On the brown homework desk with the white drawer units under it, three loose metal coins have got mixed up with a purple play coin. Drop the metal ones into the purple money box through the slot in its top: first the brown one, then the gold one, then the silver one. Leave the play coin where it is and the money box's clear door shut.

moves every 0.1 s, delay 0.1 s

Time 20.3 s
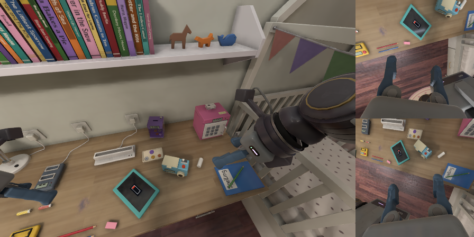C542 R528564286459588526571513569072e586541235 L426574268520597514596483478072e438537207 E485542

hold
B501500497
B502501489
B504502477
B506503466
B508503456
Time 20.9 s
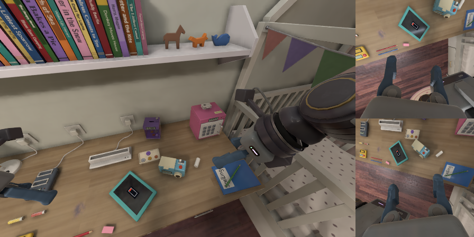C542 R529564286459588526572513568072e586540235 L427574269521597513596483477072e438537207 E485542

B510503447
B511504439
B512505432
B513505427
B514505424
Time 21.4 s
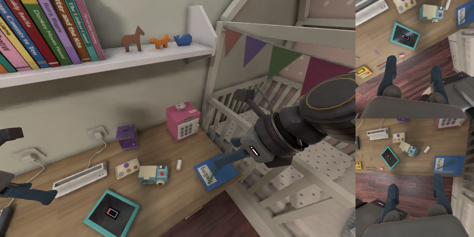C543 R525560289459587525571513569072e584537239 L424571270520597514596483479072e436534209 E485542

B514505423
B514505422
B514505424
B514505427
B513505432
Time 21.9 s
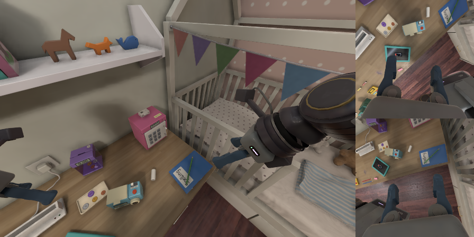C542 R532562290460587527573513567072e588539240 L430573274521597513595483476072e440536211 E485542

B511504438
B509503447
B508503456
B506503465
B504502476
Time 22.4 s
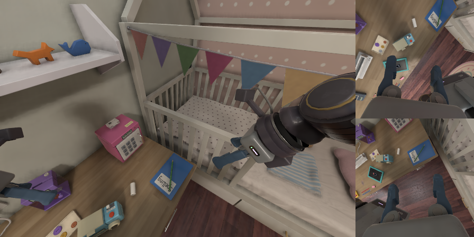C542 R531557286459587527573513567072e587534235 L428568270521597513596483476072e439531207 E485542

B502501488
hold
hold
hold
hold
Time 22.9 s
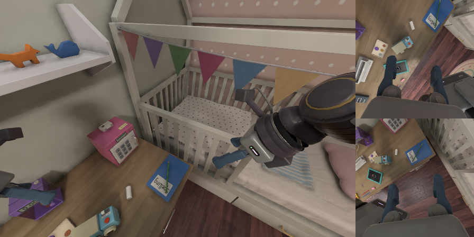C542 R528563293459588525571513570072e587539243 L427573273520597514596483479072e439536213 E485542

E502500
E514501
E538503
E570505
E601507
E627509
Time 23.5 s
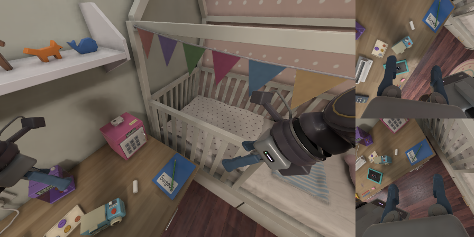C542 R533562290461588529577513563072e587539235 L431573280521597512594483470072e437536218 E493543

E646511
E655512
E655511
E645510
E626509
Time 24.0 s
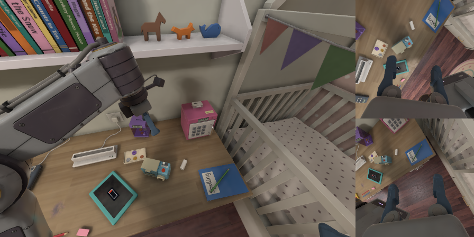C545 R563560250491588547599513495072e566537172 L481571311524597494549483415072e444534261 E537546

E598507
E565505
hold
hold
hold
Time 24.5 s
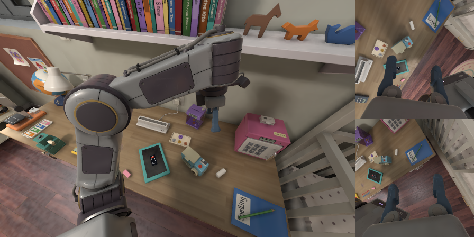C548 R563560214518588545580513442072e523537148 L527570311517597482495483402072e469533289 E566548

hold
hold
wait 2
L497507504
L493515509500499499500e483502520
L488525515501497498500e469506534
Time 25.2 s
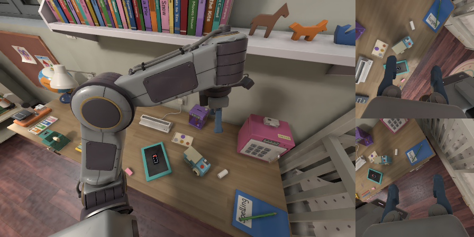C548 R562560212519588544579513440072e521536147 L529571311517597482492483402072e470533290 E567548

L484533520502495497500e460511543
L480540524503493495500
L477545526504491494500
L476547527505490493500
L475548527506489493500e459543546
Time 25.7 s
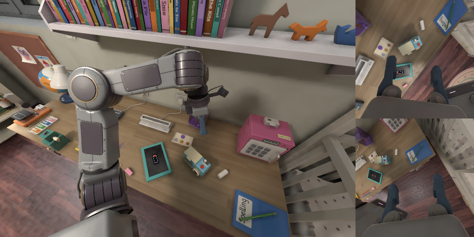C548 R562560212519588544579513440072e521536147 L521588321524596487501486401072e454539309 E567548

L475549528506488493500e464554545
L474549528506488493500e468562542
L474550527506488494500e471566535
L480542522505490496500e479555524
L489526513503493498500e489532512
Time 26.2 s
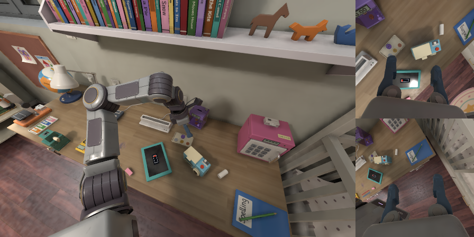C548 R562560212519588544579513440072e521536147 L510609332535594500517493402072e438562327 E567548

L496511506
hold
hold
hold
L501508502501499500500
L503518506501498499500
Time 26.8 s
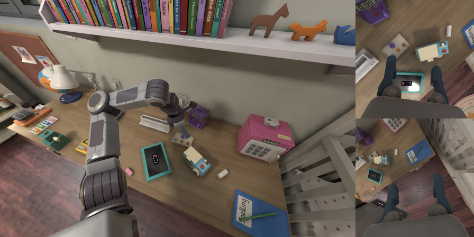C548 R562560212519588544579513440072e521537147 L508614335536593503521495402072e435571330 E567548

L502531510502496498500
L501540513503495497500
L498545514504493497500e493539507
L496546514504493497500e493541505
L494540513504493498500
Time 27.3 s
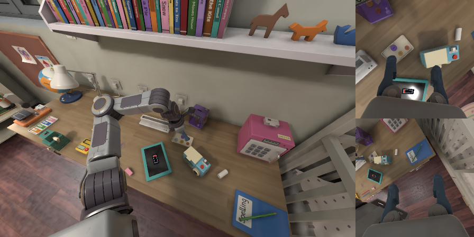C548 R562560212519588544579513440072e521537147 L509627339538592508527497404072e434580333 E567548

L493533511503495498500
L494523508
L496515505
L498508503
hold
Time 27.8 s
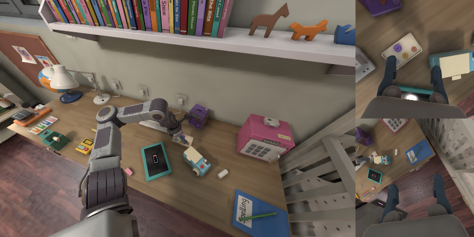C548 R562560212519588544579513440072e521536147 L507640343539591513533500406072e431591333 E567548

hold
hold
L502506501501500500460
L505513502501500500460
L509522503500500500460
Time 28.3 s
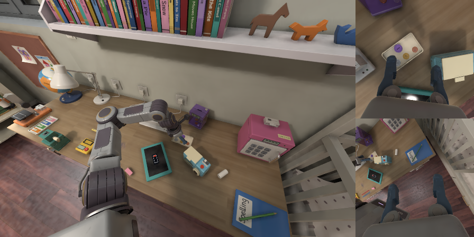C548 R562560212519588544579513440072e521536147 L507642344539591514533501406071e430592333 E567548

L513528505500500500460
L514530506500500500460
L513529506500500500466e515491504
L511525505e515495503
L509520503e512495502
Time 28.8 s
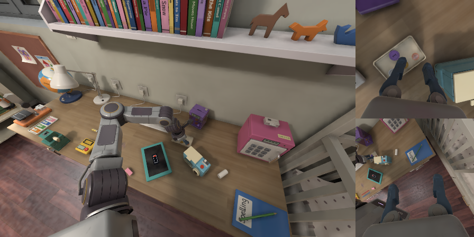C548 R562560212520588544579513439072e521536147 L512654346539591514533501406030e435587334 E567548

L507514502
L505509501
L502505501
hold
hold
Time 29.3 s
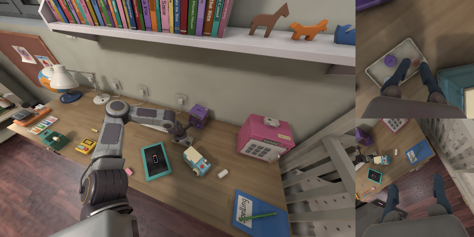C548 R562559212519588544579513440072e521536147 L514659346539591514533501406019e440585335 E567548

hold
L501502501
L503505501
L503507501
L504508501
L503507501
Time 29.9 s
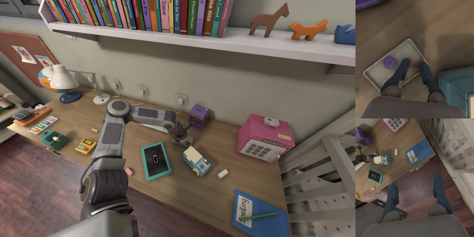C548 R562559212519588544579513440072e521536147 L515661347539591514533501406019e441585335 E567548

L502506501
L502504501
L501503500
L501503500
L500503500
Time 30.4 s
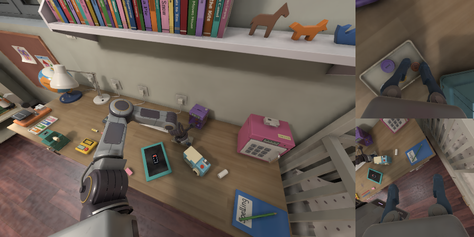C548 R562559212519588544579513440072e521536147 L516663347539591514533501406019e443584335 E567548

L500503499
L501503498
hold
hold
hold
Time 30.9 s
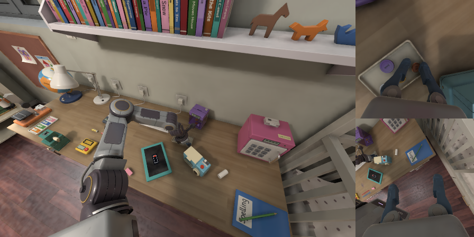C548 R562560212519588544579513440072e521536147 L516663347539591514533500406018e444584335 E567548

hold
hold
hold
hold
hold
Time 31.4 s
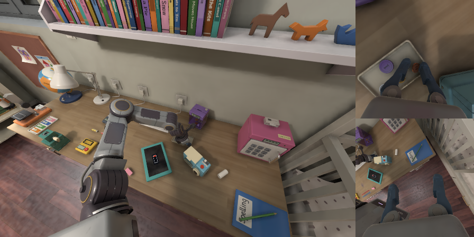C548 R562559212519588544579513440072e521536147 L516663347539591514533500406018e444584335 E567548

L500502498
hold
hold
hold
hold
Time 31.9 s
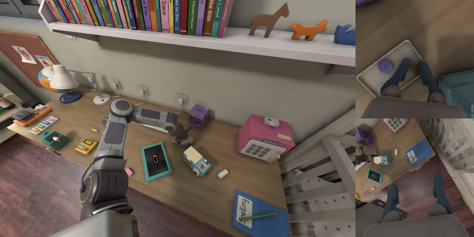C548 R562559212519588544579513440072e521536147 L517663346539591514533500406018e444584335 E567548

hold
L500502498500500500494
L500501497500500500490
L501501496
L501501496500500500493
L501501496
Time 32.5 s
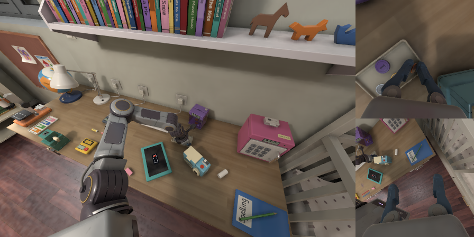C548 R562559212519588544579513440072e521536147 L517663346540591514533500406005e444584335 E567548

L501501496500500500494
L501500496
hold
hold
hold
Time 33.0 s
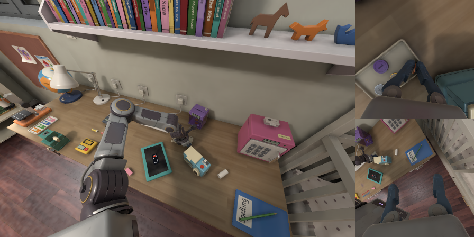C548 R562559212519588544579513440072e521536147 L517663344540591514533500406001e444584335 E567548

L500492503501501500500
L500484507501502501500
L499473514503507502500
L499467520504511503500
L499462524506515504500
L499461527507518504500
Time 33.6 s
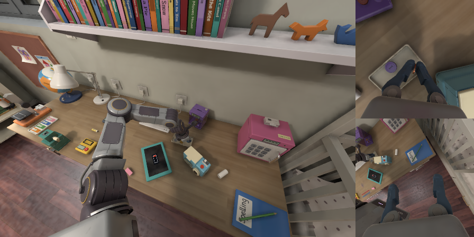C548 R562559212519588544579513440072e521536147 L517657347539591514528503404001e442582335 E567548

L499462528508519504500
L500464528508519504500
L501466527509519503500
L502467527509520503500
L503468527509520502500
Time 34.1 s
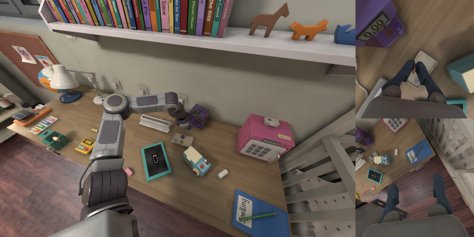C548 R562559212519587544579513440072e521536147 L517639360538592513498515401001e443576333 E567548

L504469528509519501500
L506470530509519500500
L508472532509519500500
L512474534509519500500
L517478536509519499500
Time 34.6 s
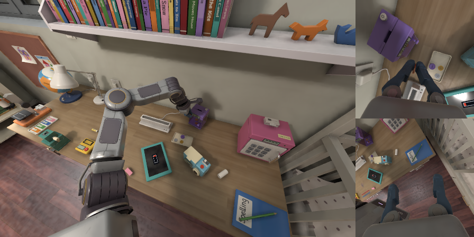C548 R562559212519588544579513440072e521536147 L519626372540590513469527409001e450568331 E567548

L524488533508518499500
L528500527507515499500
L526510518505510499500
L521515510
L515514505
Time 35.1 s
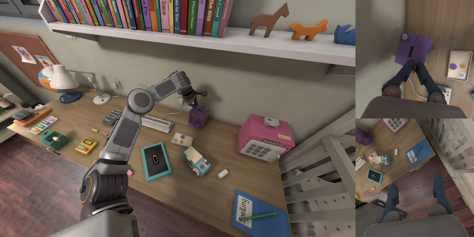C548 R562559212520588544579513439072e521536147 L528622385544589512449536422001e468569329 E567548

L509511502
L505506501
hold
hold
hold
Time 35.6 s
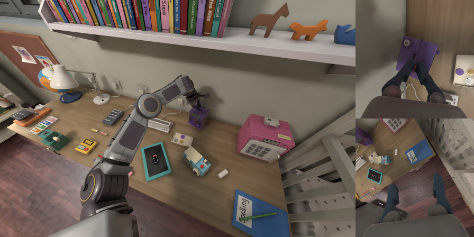C548 R562559212519588544579513440072e521536147 L532626386545588513448538423001e472572329 E567548

L503505502500502500500
L506509503500503500500
L508511502500503500500
L507511501
L505509500
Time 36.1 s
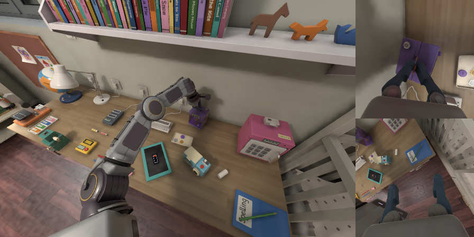C548 R562559212519588544579513440072e521536147 L534628387545588511445537425001e475575328 E567548

L504507500
L503504500
L501503500501500500510
L500502500500500500503
hold
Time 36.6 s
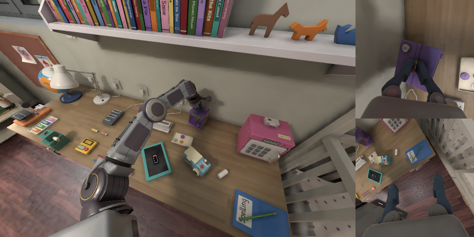C548 R562559212519588544579513440072e521536147 L536631387545588511445538425006e476577328 E567548

L500501500500500500500
hold
hold
hold
hold
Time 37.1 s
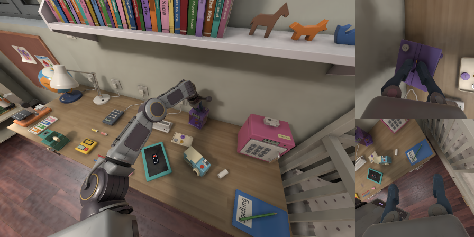C548 R562559212519588544579513440072e521536147 L536631387545588512445538425008e476577328 E567548

hold
hold
L496495498499499500500
L491491496499497500512
L484490490497492500500
L480493483496487501500
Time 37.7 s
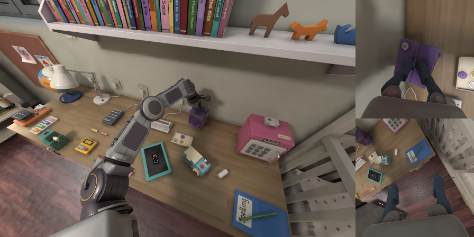C548 R562559212519588544579513440072e521536147 L534629386545588512447537424009e475575329 E567548

L477499477495484501500
L476503474494482502500
L477506474493481501500
L479508475493480501500
L480510476493480500500
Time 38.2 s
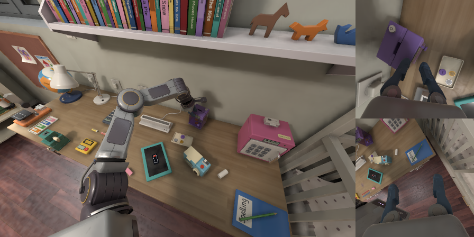C548 R562559212519588544579513440072e521536147 L524629377541590516468530410020e458570331 E567548

L481511477493480500500
L482512477493480499500
L483513478493479499500
L483514479493479498500
L484514479493480498500
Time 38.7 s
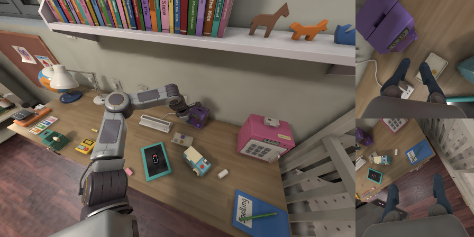C548 R562559212519588544579513440072e521536147 L517634368537591518494522403020e446574333 E567548

L484515479493480497500
L485517479493480497500
L485519480494480497500
L485521480494480497500
L486524480494480496500
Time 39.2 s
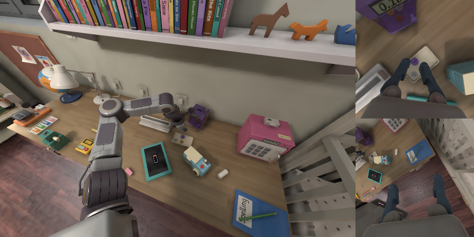C548 R562559212519588544579513440072e521536147 L510641359535591520525512404020e437582334 E567548

L488527481494480495500
L490529483495482496500
L493529487496485496500
L497527492498490497500
L500525496499494498500
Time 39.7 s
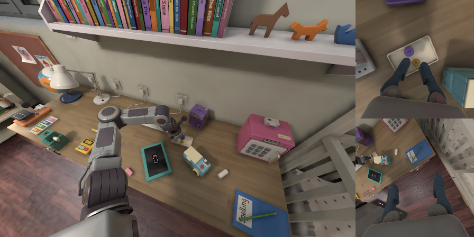C548 R562559212519588544579513440072e521536147 L505654351534591523553502415020e431592333 E567548

L502519499
L503512501
L502506501
hold
hold
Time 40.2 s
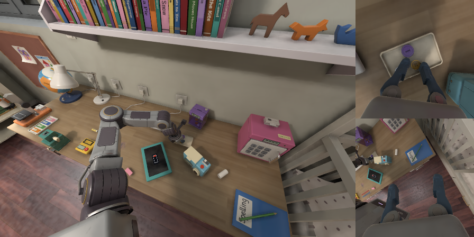C548 R562559212519588544579513440072e521536147 L505660350535591524556501417020e432592333 E567548

hold
L501503500
L501505499
L501506499
L502505500
L502504501
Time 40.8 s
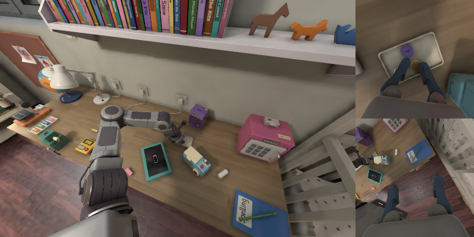C548 R562559212519588544579513440072e521536147 L506662350535591524556501417020e433591334 E567548

L501503501
L500503500
L500503500
L501503499
L501503498
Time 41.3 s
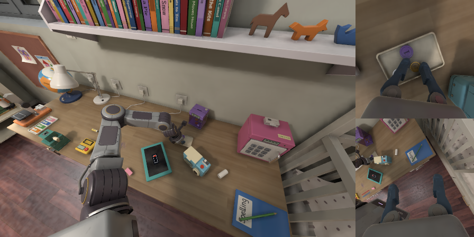C548 R562559212519588544579513440072e521536147 L506663350535591524556501417020e434590334 E567548

hold
hold
hold
hold
hold
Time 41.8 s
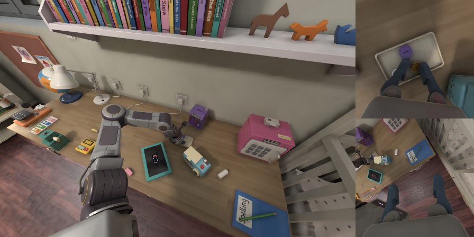C548 R562560212519588544579513440072e521536147 L507663350535590524556500417020e434590334 E567548

hold
hold
L500502499
L501502498
hold
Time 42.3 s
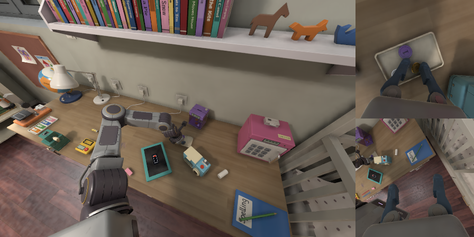C548 R562559212519588544579513440072e521536147 L507663350535590524556500417020e435590334 E567548

L500502499
hold
hold
hold
L500501499500500501490
L501501498500500501490
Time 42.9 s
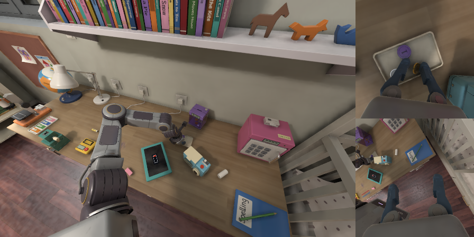C548 R562559212519588544579513440072e521536147 L507663350535590524556500417020e435589334 E567548

L502501497500500500490
L502501496500500500483
L503501496
L503500496
L503499497
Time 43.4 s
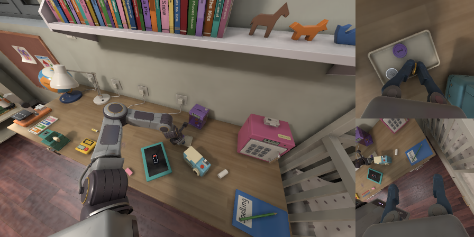C548 R562559212519588544579513440072e521536147 L508664348534591524556501417002e437588334 E567548

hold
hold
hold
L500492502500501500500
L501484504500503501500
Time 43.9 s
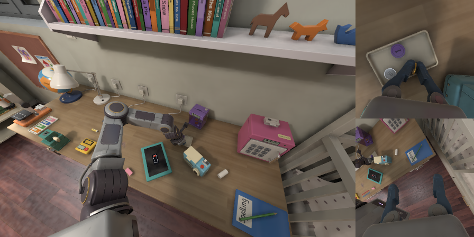C548 R562559212519588544579513440072e521536147 L508663348534591524556501417001e438587334 E567548

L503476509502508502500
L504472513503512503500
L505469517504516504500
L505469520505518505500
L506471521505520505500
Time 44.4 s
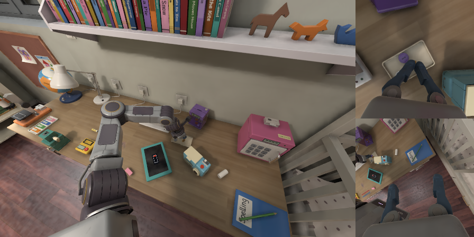C548 R562559212519588544579513440072e521536147 L510652352535591522542505410000e436586334 E567548

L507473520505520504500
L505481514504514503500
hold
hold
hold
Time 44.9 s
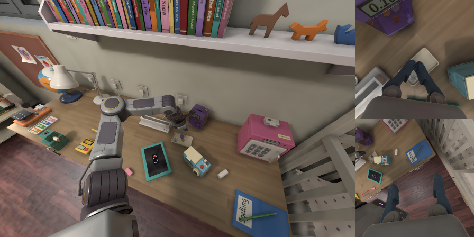C548 R562559212519588544579513440072e521536147 L512644359535592520522512403000e439580334 E567548

L497499496500497500500
L494499491499494499520
L491499486498490499500
L489501484498485498500
L489505483497481498500
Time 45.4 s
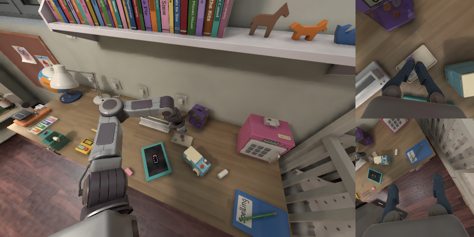C548 R562559212519588544579513440072e521536147 L510643355534592521530511405004e437582334 E567548

L490510484497479497500
L492514488497478497500
L495518492497477497500
L498520496497477497500
L500522500498478497500
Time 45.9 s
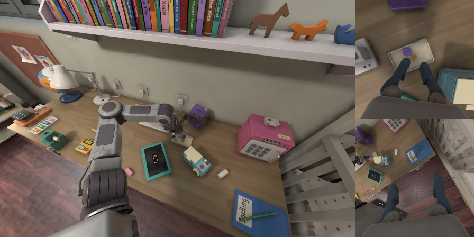C548 R562559212519588544579513440072e521536147 L506649350530591528559506419020e435585334 E567548

L501521502498480497500
L502520504499482497500
L503517504499486497500
L503514504499489498500
L503511503
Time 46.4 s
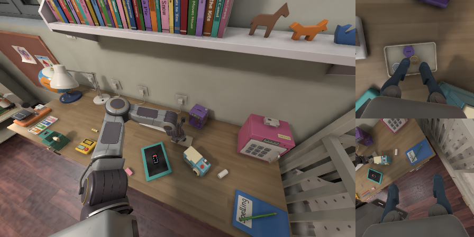C548 R562559212519588544579513439072e521536147 L507657351525591533578501437020e442581334 E567548

L502509503500497499500
L501506503
hold
hold
hold
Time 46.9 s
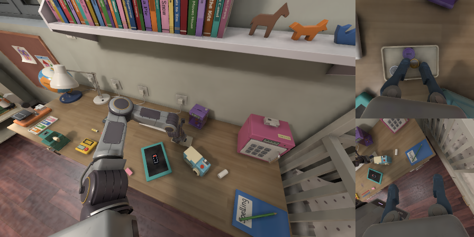C548 R562559212519588544579513440072e521536147 L507660352525591535581500442020e444581335 E567548

L501502500500500500480
L502504501
L503505502
L502504502
L501504502
L501504501
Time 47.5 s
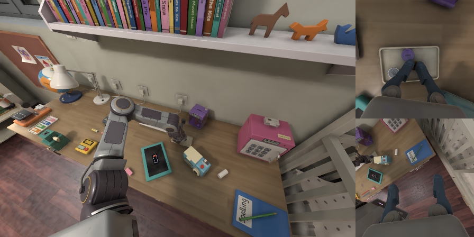C548 R562559212519588544579513440072e521536147 L508662353525591535581500442004e446581335 E567548

L501504501
L501503501
L499503499
L497502497
L495501495
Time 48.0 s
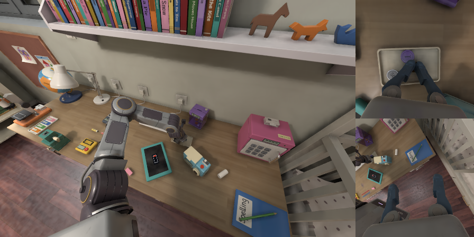C548 R562559212519588544579513440072e521536147 L508663353525590535581500442000e446581335 E567548

L495501494
L496498495
L497496497500500500514
L497493499
L496492500
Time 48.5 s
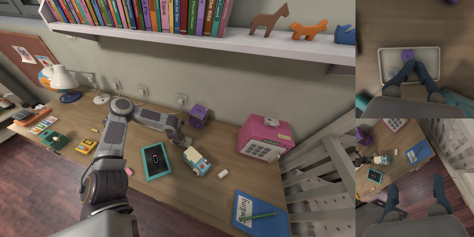C548 R562559212519588544579513440072e521536147 L507663351525590535581500442000e444582335 E567548

hold
hold
hold
hold
hold
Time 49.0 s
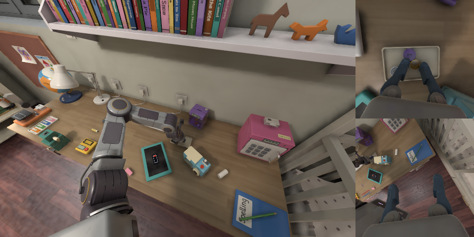C548 R562559212519588544579513440072e521536147 L506661351525590535581500442020e442582335 E567548

hold
L500499500500503500500
L500498500500506500500
L501498500500511500500
L501498500500515500500
L501498500500519500500
L501498499500521500500
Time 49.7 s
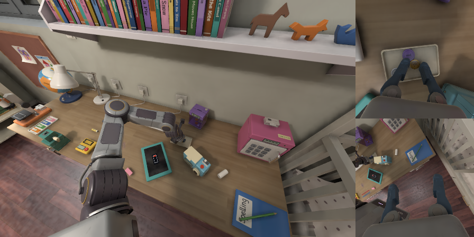C548 R562559212519588544579513440072e521536147 L506660351528591532574500433020e439585334 E567548

L501498499500522500500
L501498499500522500500
L501498500500522500500
L501498500500523500500
L501499500500523500500
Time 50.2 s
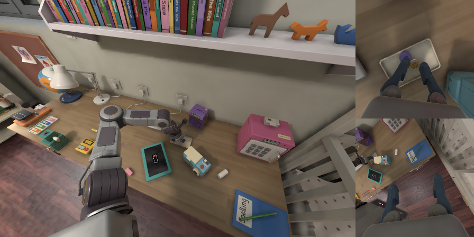C548 R562559212519588544579513440072e521536147 L506659351536591522552500414020e432592333 E567548

L501499499500523500500
L501499499500523500500
L501498499500522500500
L501498500500522500500
L501499500500522500500
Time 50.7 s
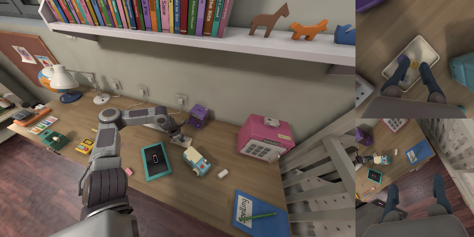C548 R562559212519588544579513440072e521536147 L507658351542591507516500401020e431594333 E567548

L500500500500523500500
L500500500500523500500
L500500500500523500500
L501500500500523500500
L501500500500522500500
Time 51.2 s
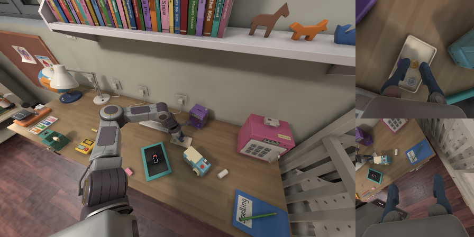C548 R562559212519588544579513440072e521536147 L507658351542591493482500402020e434590334 E567548

L500501499500522500500
L500501499500522500500
L500502500500523500500
L500501500500523500500
L500502500500523500500
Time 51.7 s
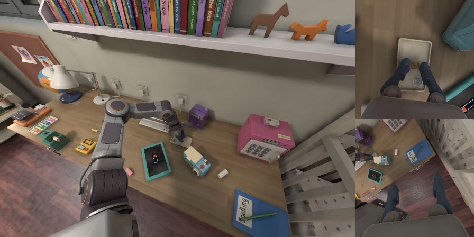C548 R562559212519588544579513440072e521536147 L507659351537591479450500413020e441583335 E567548

L499502499500522500500
L499502499500522500500
L499502499500520500500
L499502500500518500500
L500501500500514500500
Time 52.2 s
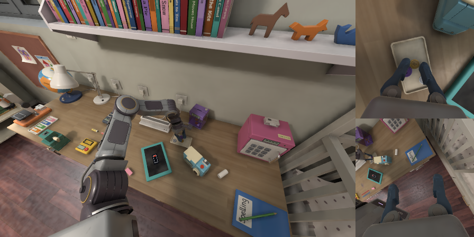C548 R562559212519588544579513439072e521536147 L507659350528591468425500434020e450579335 E567548

L500501500500511500500
L500501500500507500500
L500502500500505500500
hold
hold
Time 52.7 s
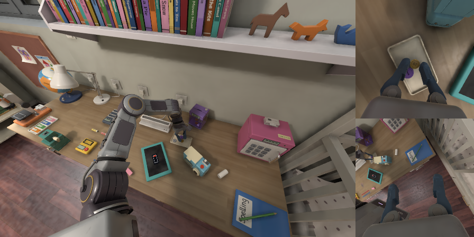C548 R562559212519588544579513440072e521536147 L507660350523591464415500447020e456578334 E567548

hold
L500503500
L501505500
L502506499
L502505499
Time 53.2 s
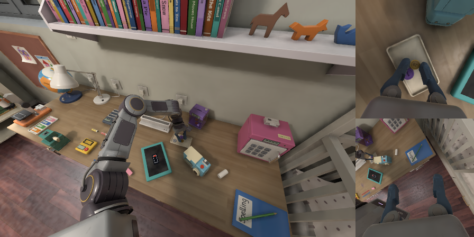C548 R562559212519588544579513440072e521536147 L507661350522591464414500448020e456578334 E567548

L501504499
L500504499
L500503499
L500503499
L499503499
L498503498
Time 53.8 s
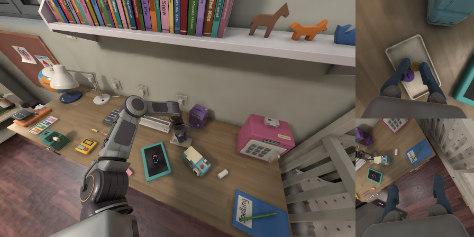C548 R562559212519588544579513440072e521536147 L507663350522591464414500448020e457579334 E567548

hold
hold
hold
hold
hold
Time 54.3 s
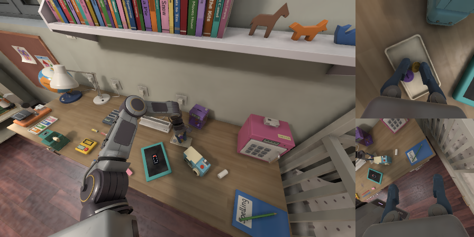C548 R562560212519588544579513440072e521536147 L507663350522591464414500448020e456579334 E567548

hold
hold
L498503498
hold
hold
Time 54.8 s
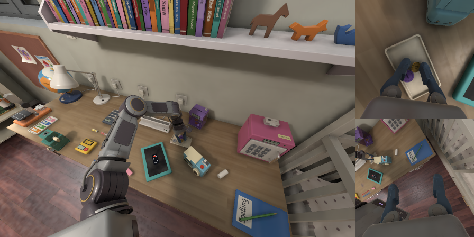C548 R562559212519588544579513440072e521536147 L507663350522591464414500448020e456579334 E567548

hold
hold
hold
hold
hold
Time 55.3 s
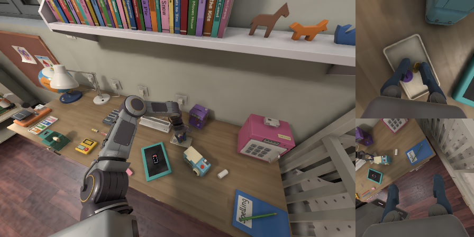C548 R562559212519588544579513440072e521536147 L507663349522591464414500448020e456579334 E567548

hold
hold
L499501499500500500493
L498501498500500500490
L496501497500500500488
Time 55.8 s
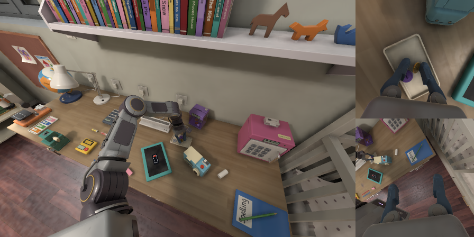C548 R562559212519588544579513440072e521536147 L507663349522591464414500448020e456579334 E567548

L496501496500500500491
L496500497500500500490
L496500497
hold
L498499499
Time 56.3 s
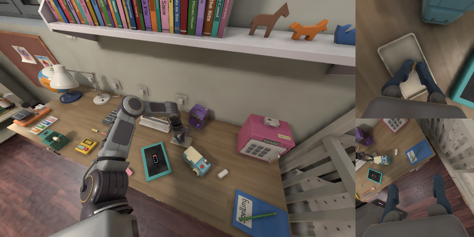C548 R562559212519588544579513440072e521536147 L505663348522591464414500448005e454579334 E567548

hold
hold
hold
L500492500500499500500
L501482501501498499500
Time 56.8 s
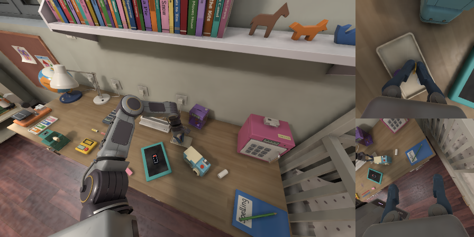C548 R562559212519588544579513440072e521536147 L505663348522591464414500448001e453579334 E567548

L503469505503496498500
L505460510504494496500
L510453517506491495500
L514450524508489494500
L518451532510487494500
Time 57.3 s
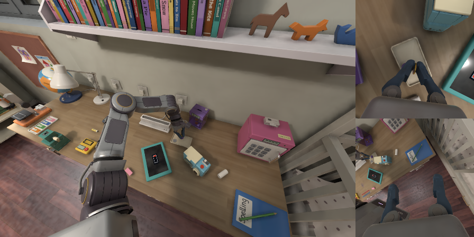C548 R562559212519588544579513440072e521536147 L506652350527591469418505444001e448574333 E567548

L521454538511486493500
L524459542512486494500
L526463545512487494500
L530469548512487494500
L532475549511488494500
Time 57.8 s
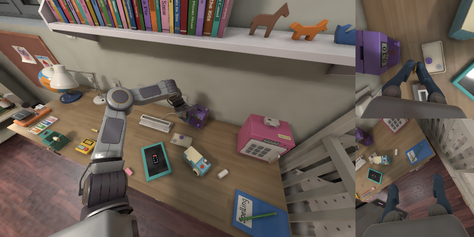C548 R562559212519588544579513440072e521536147 L515631367540591491432523430001e451568331 E567548

L532483545510489496500
L531491538508492497500
L528499528506495498500
L523505519
L517508511502499499500
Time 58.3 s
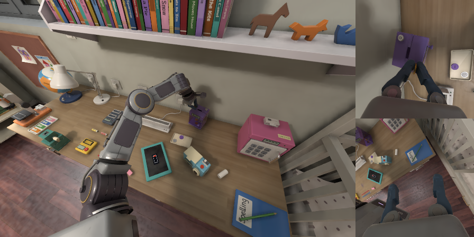C548 R562559212520588544579513439072e521536147 L528623385545589509444536425001e468569329 E567548

L511508505
L506505502
hold
L501501500
hold
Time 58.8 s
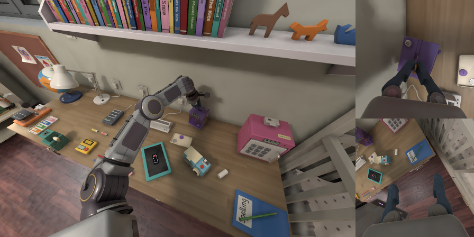C548 R562559212519588544579513440072e521536147 L533626388546588511445537425001e474573328 E567548

hold
L502504500
L504508499
L506511499
L506511499
L505509499
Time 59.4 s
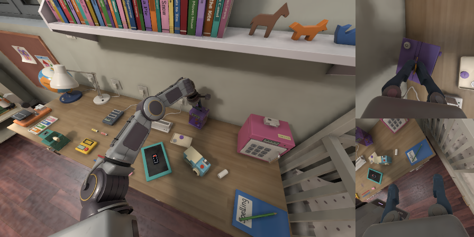C548 R562559212519588544579513440072e521536147 L534629387546588511445537425001e475575328 E567548

L504507499
L502505500
L501503500500500500510
L500501500500500500503
L500501500
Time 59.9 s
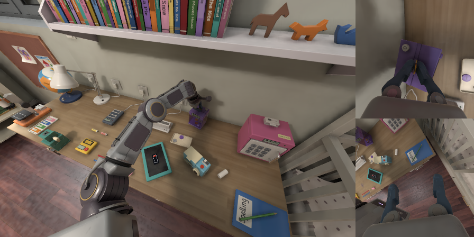C548 R562559212519588544579513440072e521536147 L536631387546588511445537425006e476577329 E567548

hold
hold
hold
hold
hold
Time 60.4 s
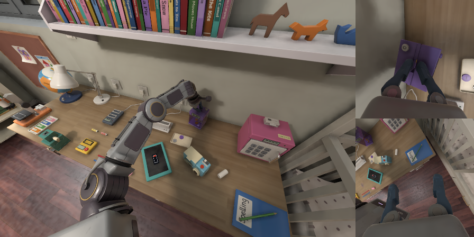C548 R562559212519588544579513440072e521536147 L536631387546588511445537425008e476577329 E567548

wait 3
L497494501500499500500
L492487500499498500540
L480484496497496501540
L468488489494493502540
L459499480491490502540
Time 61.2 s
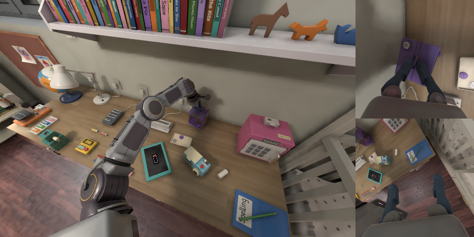C548 R562559212519588544579513440072e521536147 L533628387545589511447536423009e473574329 E567548

L454511474489488502537
L454522470488486503500
L456529468487485503500
L459534468486485502500
L461537468486485501500
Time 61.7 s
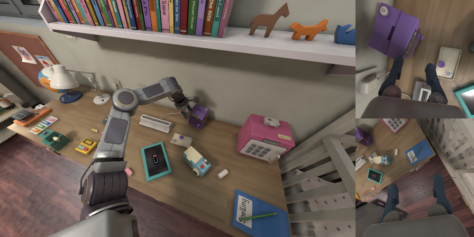C548 R562559212519588544579513440072e521536147 L514632377541591505462523410051e451571332 E567548

L464540468487486500500e454547503
L468542469487487500500e460557501
L474540472489490499500e467558497
L479537477491492499500e476547495
L485532484495494500500e482529493
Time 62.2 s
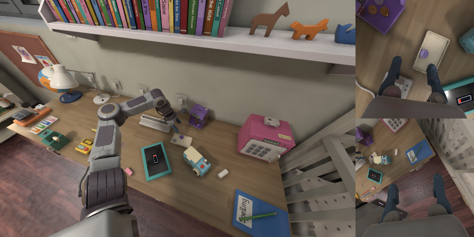C548 R562559212519588544579513440072e521536148 L500649364541591497481505402053e432591333 E567548

L491527489e489516495
L497519494e495506498
L500513497e499504499
L501506499499500500500
hold
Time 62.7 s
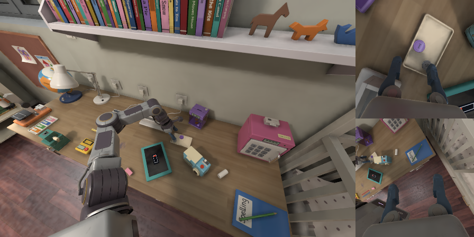C548 R562559212519588544579513440072e521536147 L496660359542591495486501401053e427599331 E567548

hold
L500500500
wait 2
L502503499
L504505499
L504506499
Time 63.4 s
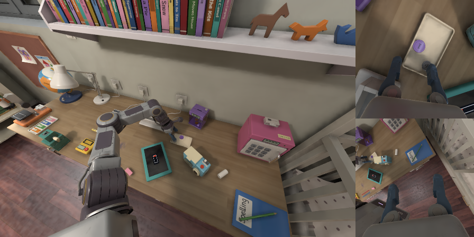C548 R562560212519588544579513440072e521536147 L496661359542591494486500401053e427599332 E567548

L503505500
L502505500
L502504500500500500496
L501503501
L501502502500500500491
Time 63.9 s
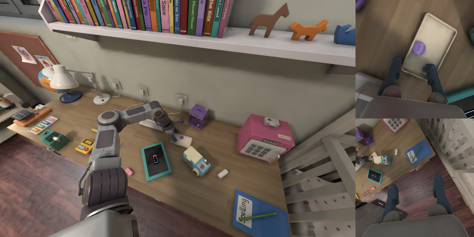C548 R562560212519588544579513440072e521536147 L497663359542591494486500401053e429597332 E567548

L500502503
L500502503
hold
L499501502
L499498501
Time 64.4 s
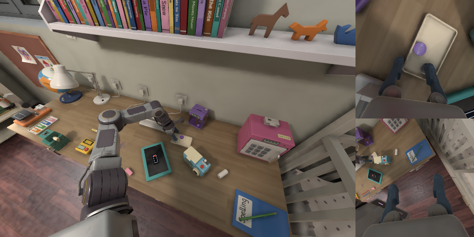C548 R562560212519588544579513440072e521537147 L498663359542591493486499401045e430596333 E567548

L499494500501500500477
L498492494
L497492489
L495495485
L494498484
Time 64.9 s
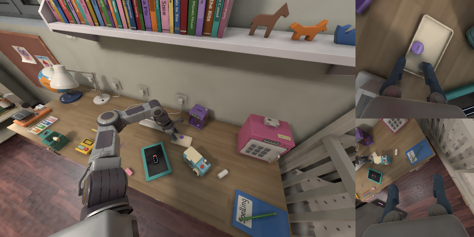C548 R562560212519588544579513440072e521536147 L497661359542591494486500401037e428599332 E567548

L496500489e493509496
L498501494e495499498
Le499498500
hold
hold
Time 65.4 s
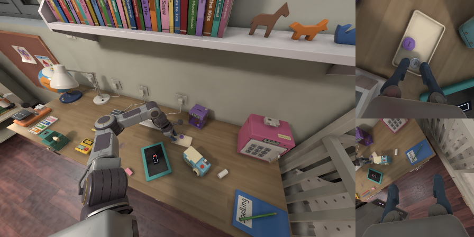C548 R562559212519588544579513440072e521536148 L496660354542591494486500401022e425602330 E567548

L500501500
hold
hold
L502502500
L503505500
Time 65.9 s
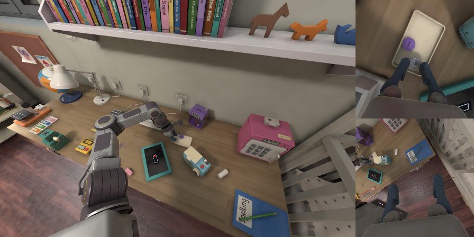C548 R562559212519588544579513440072e521536147 L496660354542591494486500401022e425602330 E567548

L503506500
L503506500
L502504500
L502503500
L501503500
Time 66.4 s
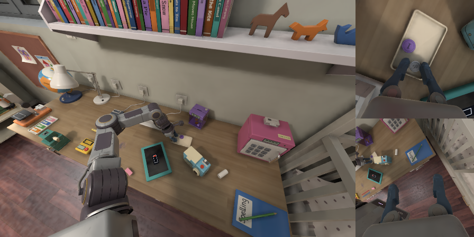C548 R562559212519588544579513440072e521536147 L497663354542591494486500401022e426601331 E567548

L500503500
L500503499
L499503497
hold
hold
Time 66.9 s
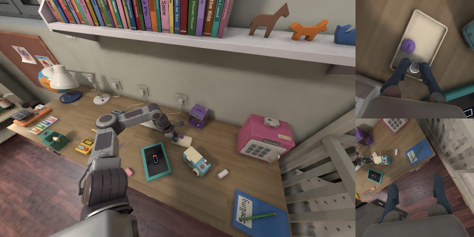C548 R562560212519588544579513440072e521536147 L497663353542591494486500401022e426601330 E567548

hold
hold
hold
hold
L500502498500500500493
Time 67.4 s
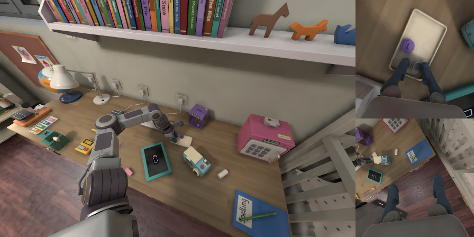C548 R562559212519588544579513440072e521536147 L497663353542591494486500401022e425601330 E567548

L500501497500500500487
L500501495
L499501494500500500480
L499501494
L499501495
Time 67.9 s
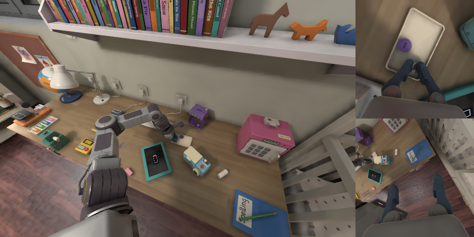C548 R562559212519588544579513440072e521536147 L497663352542591494486500401002e425602330 E567548

L500500496
hold
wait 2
L500499500
hold
hold
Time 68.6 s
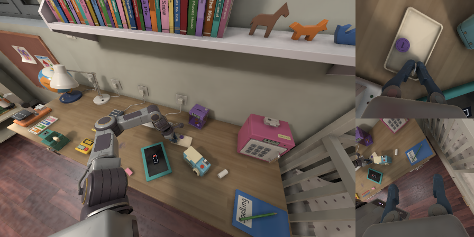C548 R562559212519588544579513440072e521536147 L497663350542591494486500401001e424603330 E567548

hold
L501492502501500500500
L503483505502501500500
L507471512504504501500
L511463519506507501500
L516457526508510501500
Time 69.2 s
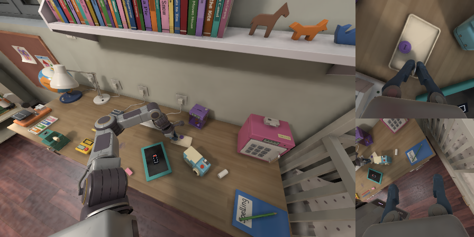C548 R562559212519588544579513440072e521536147 L498658352542591495485502401001e425601330 E567548

L520454532510512501500
L523453535512514501500
L526455538513515500500
L529457539514515499500
L532460540514515498500
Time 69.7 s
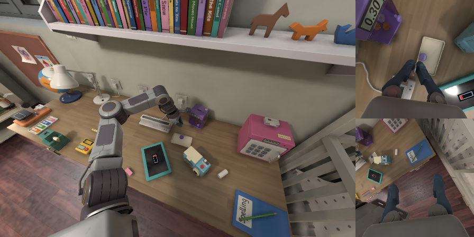C548 R562559212519587544579513440072e521536147 L506639366540592501467516407001e437583334 E567548

L536464541513514498500
L539470540512513498500
L540479535511511498500
L539489528509509497500
L534499519506506498500
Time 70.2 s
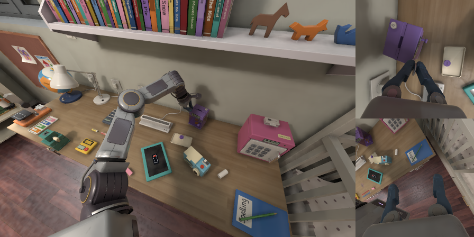C548 R562559212520588544579513439072e521536147 L521624382543590509449532420001e461571331 E567548

L527506511
L518509505502501499500
L511509503
L505506502
L502503501500500500500
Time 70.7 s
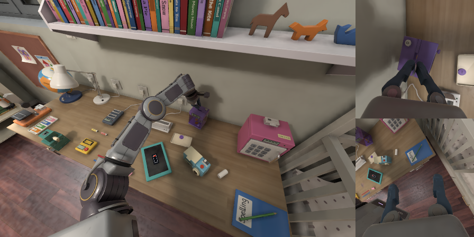C548 R562559212520588544579513439072e521536147 L532625387546588511445537425001e476575328 E567548

hold
hold
hold
L501504500
L503508499
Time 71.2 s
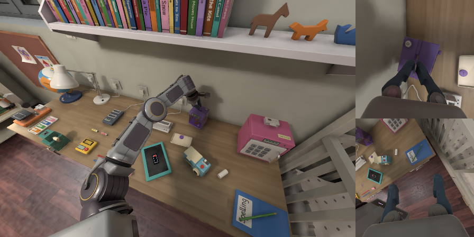C548 R562559212519588544579513440072e521536147 L533626388546588511445538425001e477576328 E567548

L504511499
L505511499
L505509499
L504507499
L503504500
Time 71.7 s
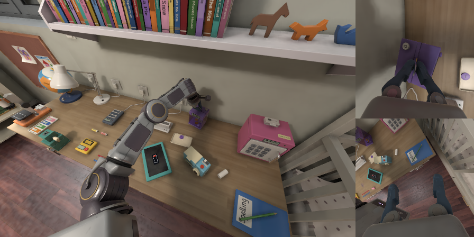C548 R562559212519588544579513440072e521536147 L535630387546588511445538425001e478578328 E567548

L501503500500500500510
L500501500500500500503
L500501500
hold
hold
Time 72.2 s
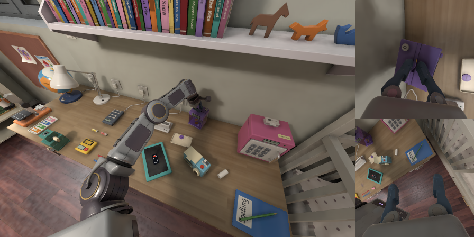C548 R562559212519588544579513440072e521536147 L535631387546588511445538425008e478579328 E567548

hold
hold
hold
L500493500
L500485499500500500540
L499475497500500500540
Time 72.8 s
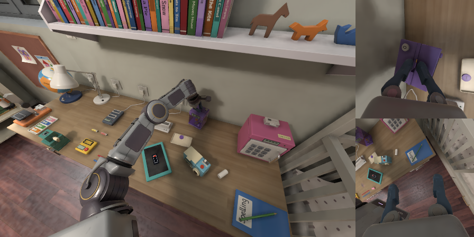C548 R562559212519588544579513440072e521536147 L535631387546588511445538425008e478579328 E567548

L497468492500499500540
L492467482500499500540
L488468472500500500540
L486472467500501500540
L487477467500501501538
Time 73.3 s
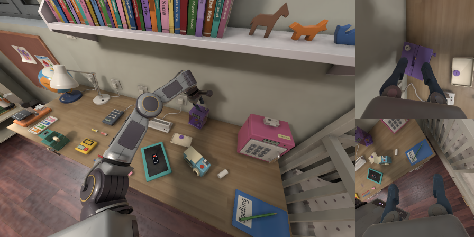C548 R562559212519588544579513440072e521536147 L533618382546588512447538424034e472569328 E567548

L489482473
L492487478
L494491485
L496494490
hold
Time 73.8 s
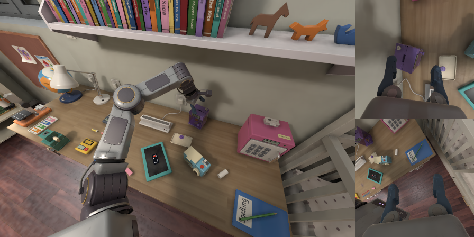C548 R562559212519588544579513440072e521536147 L529610371546588512446538425072e459564329 E567548

hold
hold
hold
hold
hold
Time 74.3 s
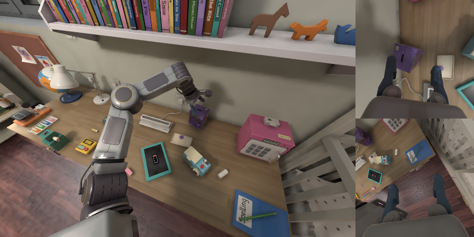C548 R562559212519588544579513440072e521536147 L528610370545588511446538425072e458564329 E567548

hold
hold
hold
hold
hold
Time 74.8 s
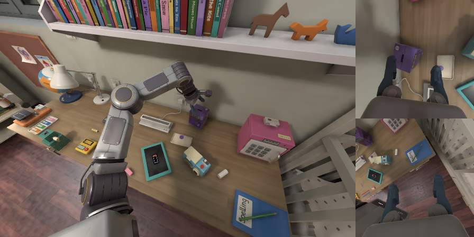C548 R562559212519588544579513440072e521536147 L528610370545588511446537425072e458564329 E567548

done
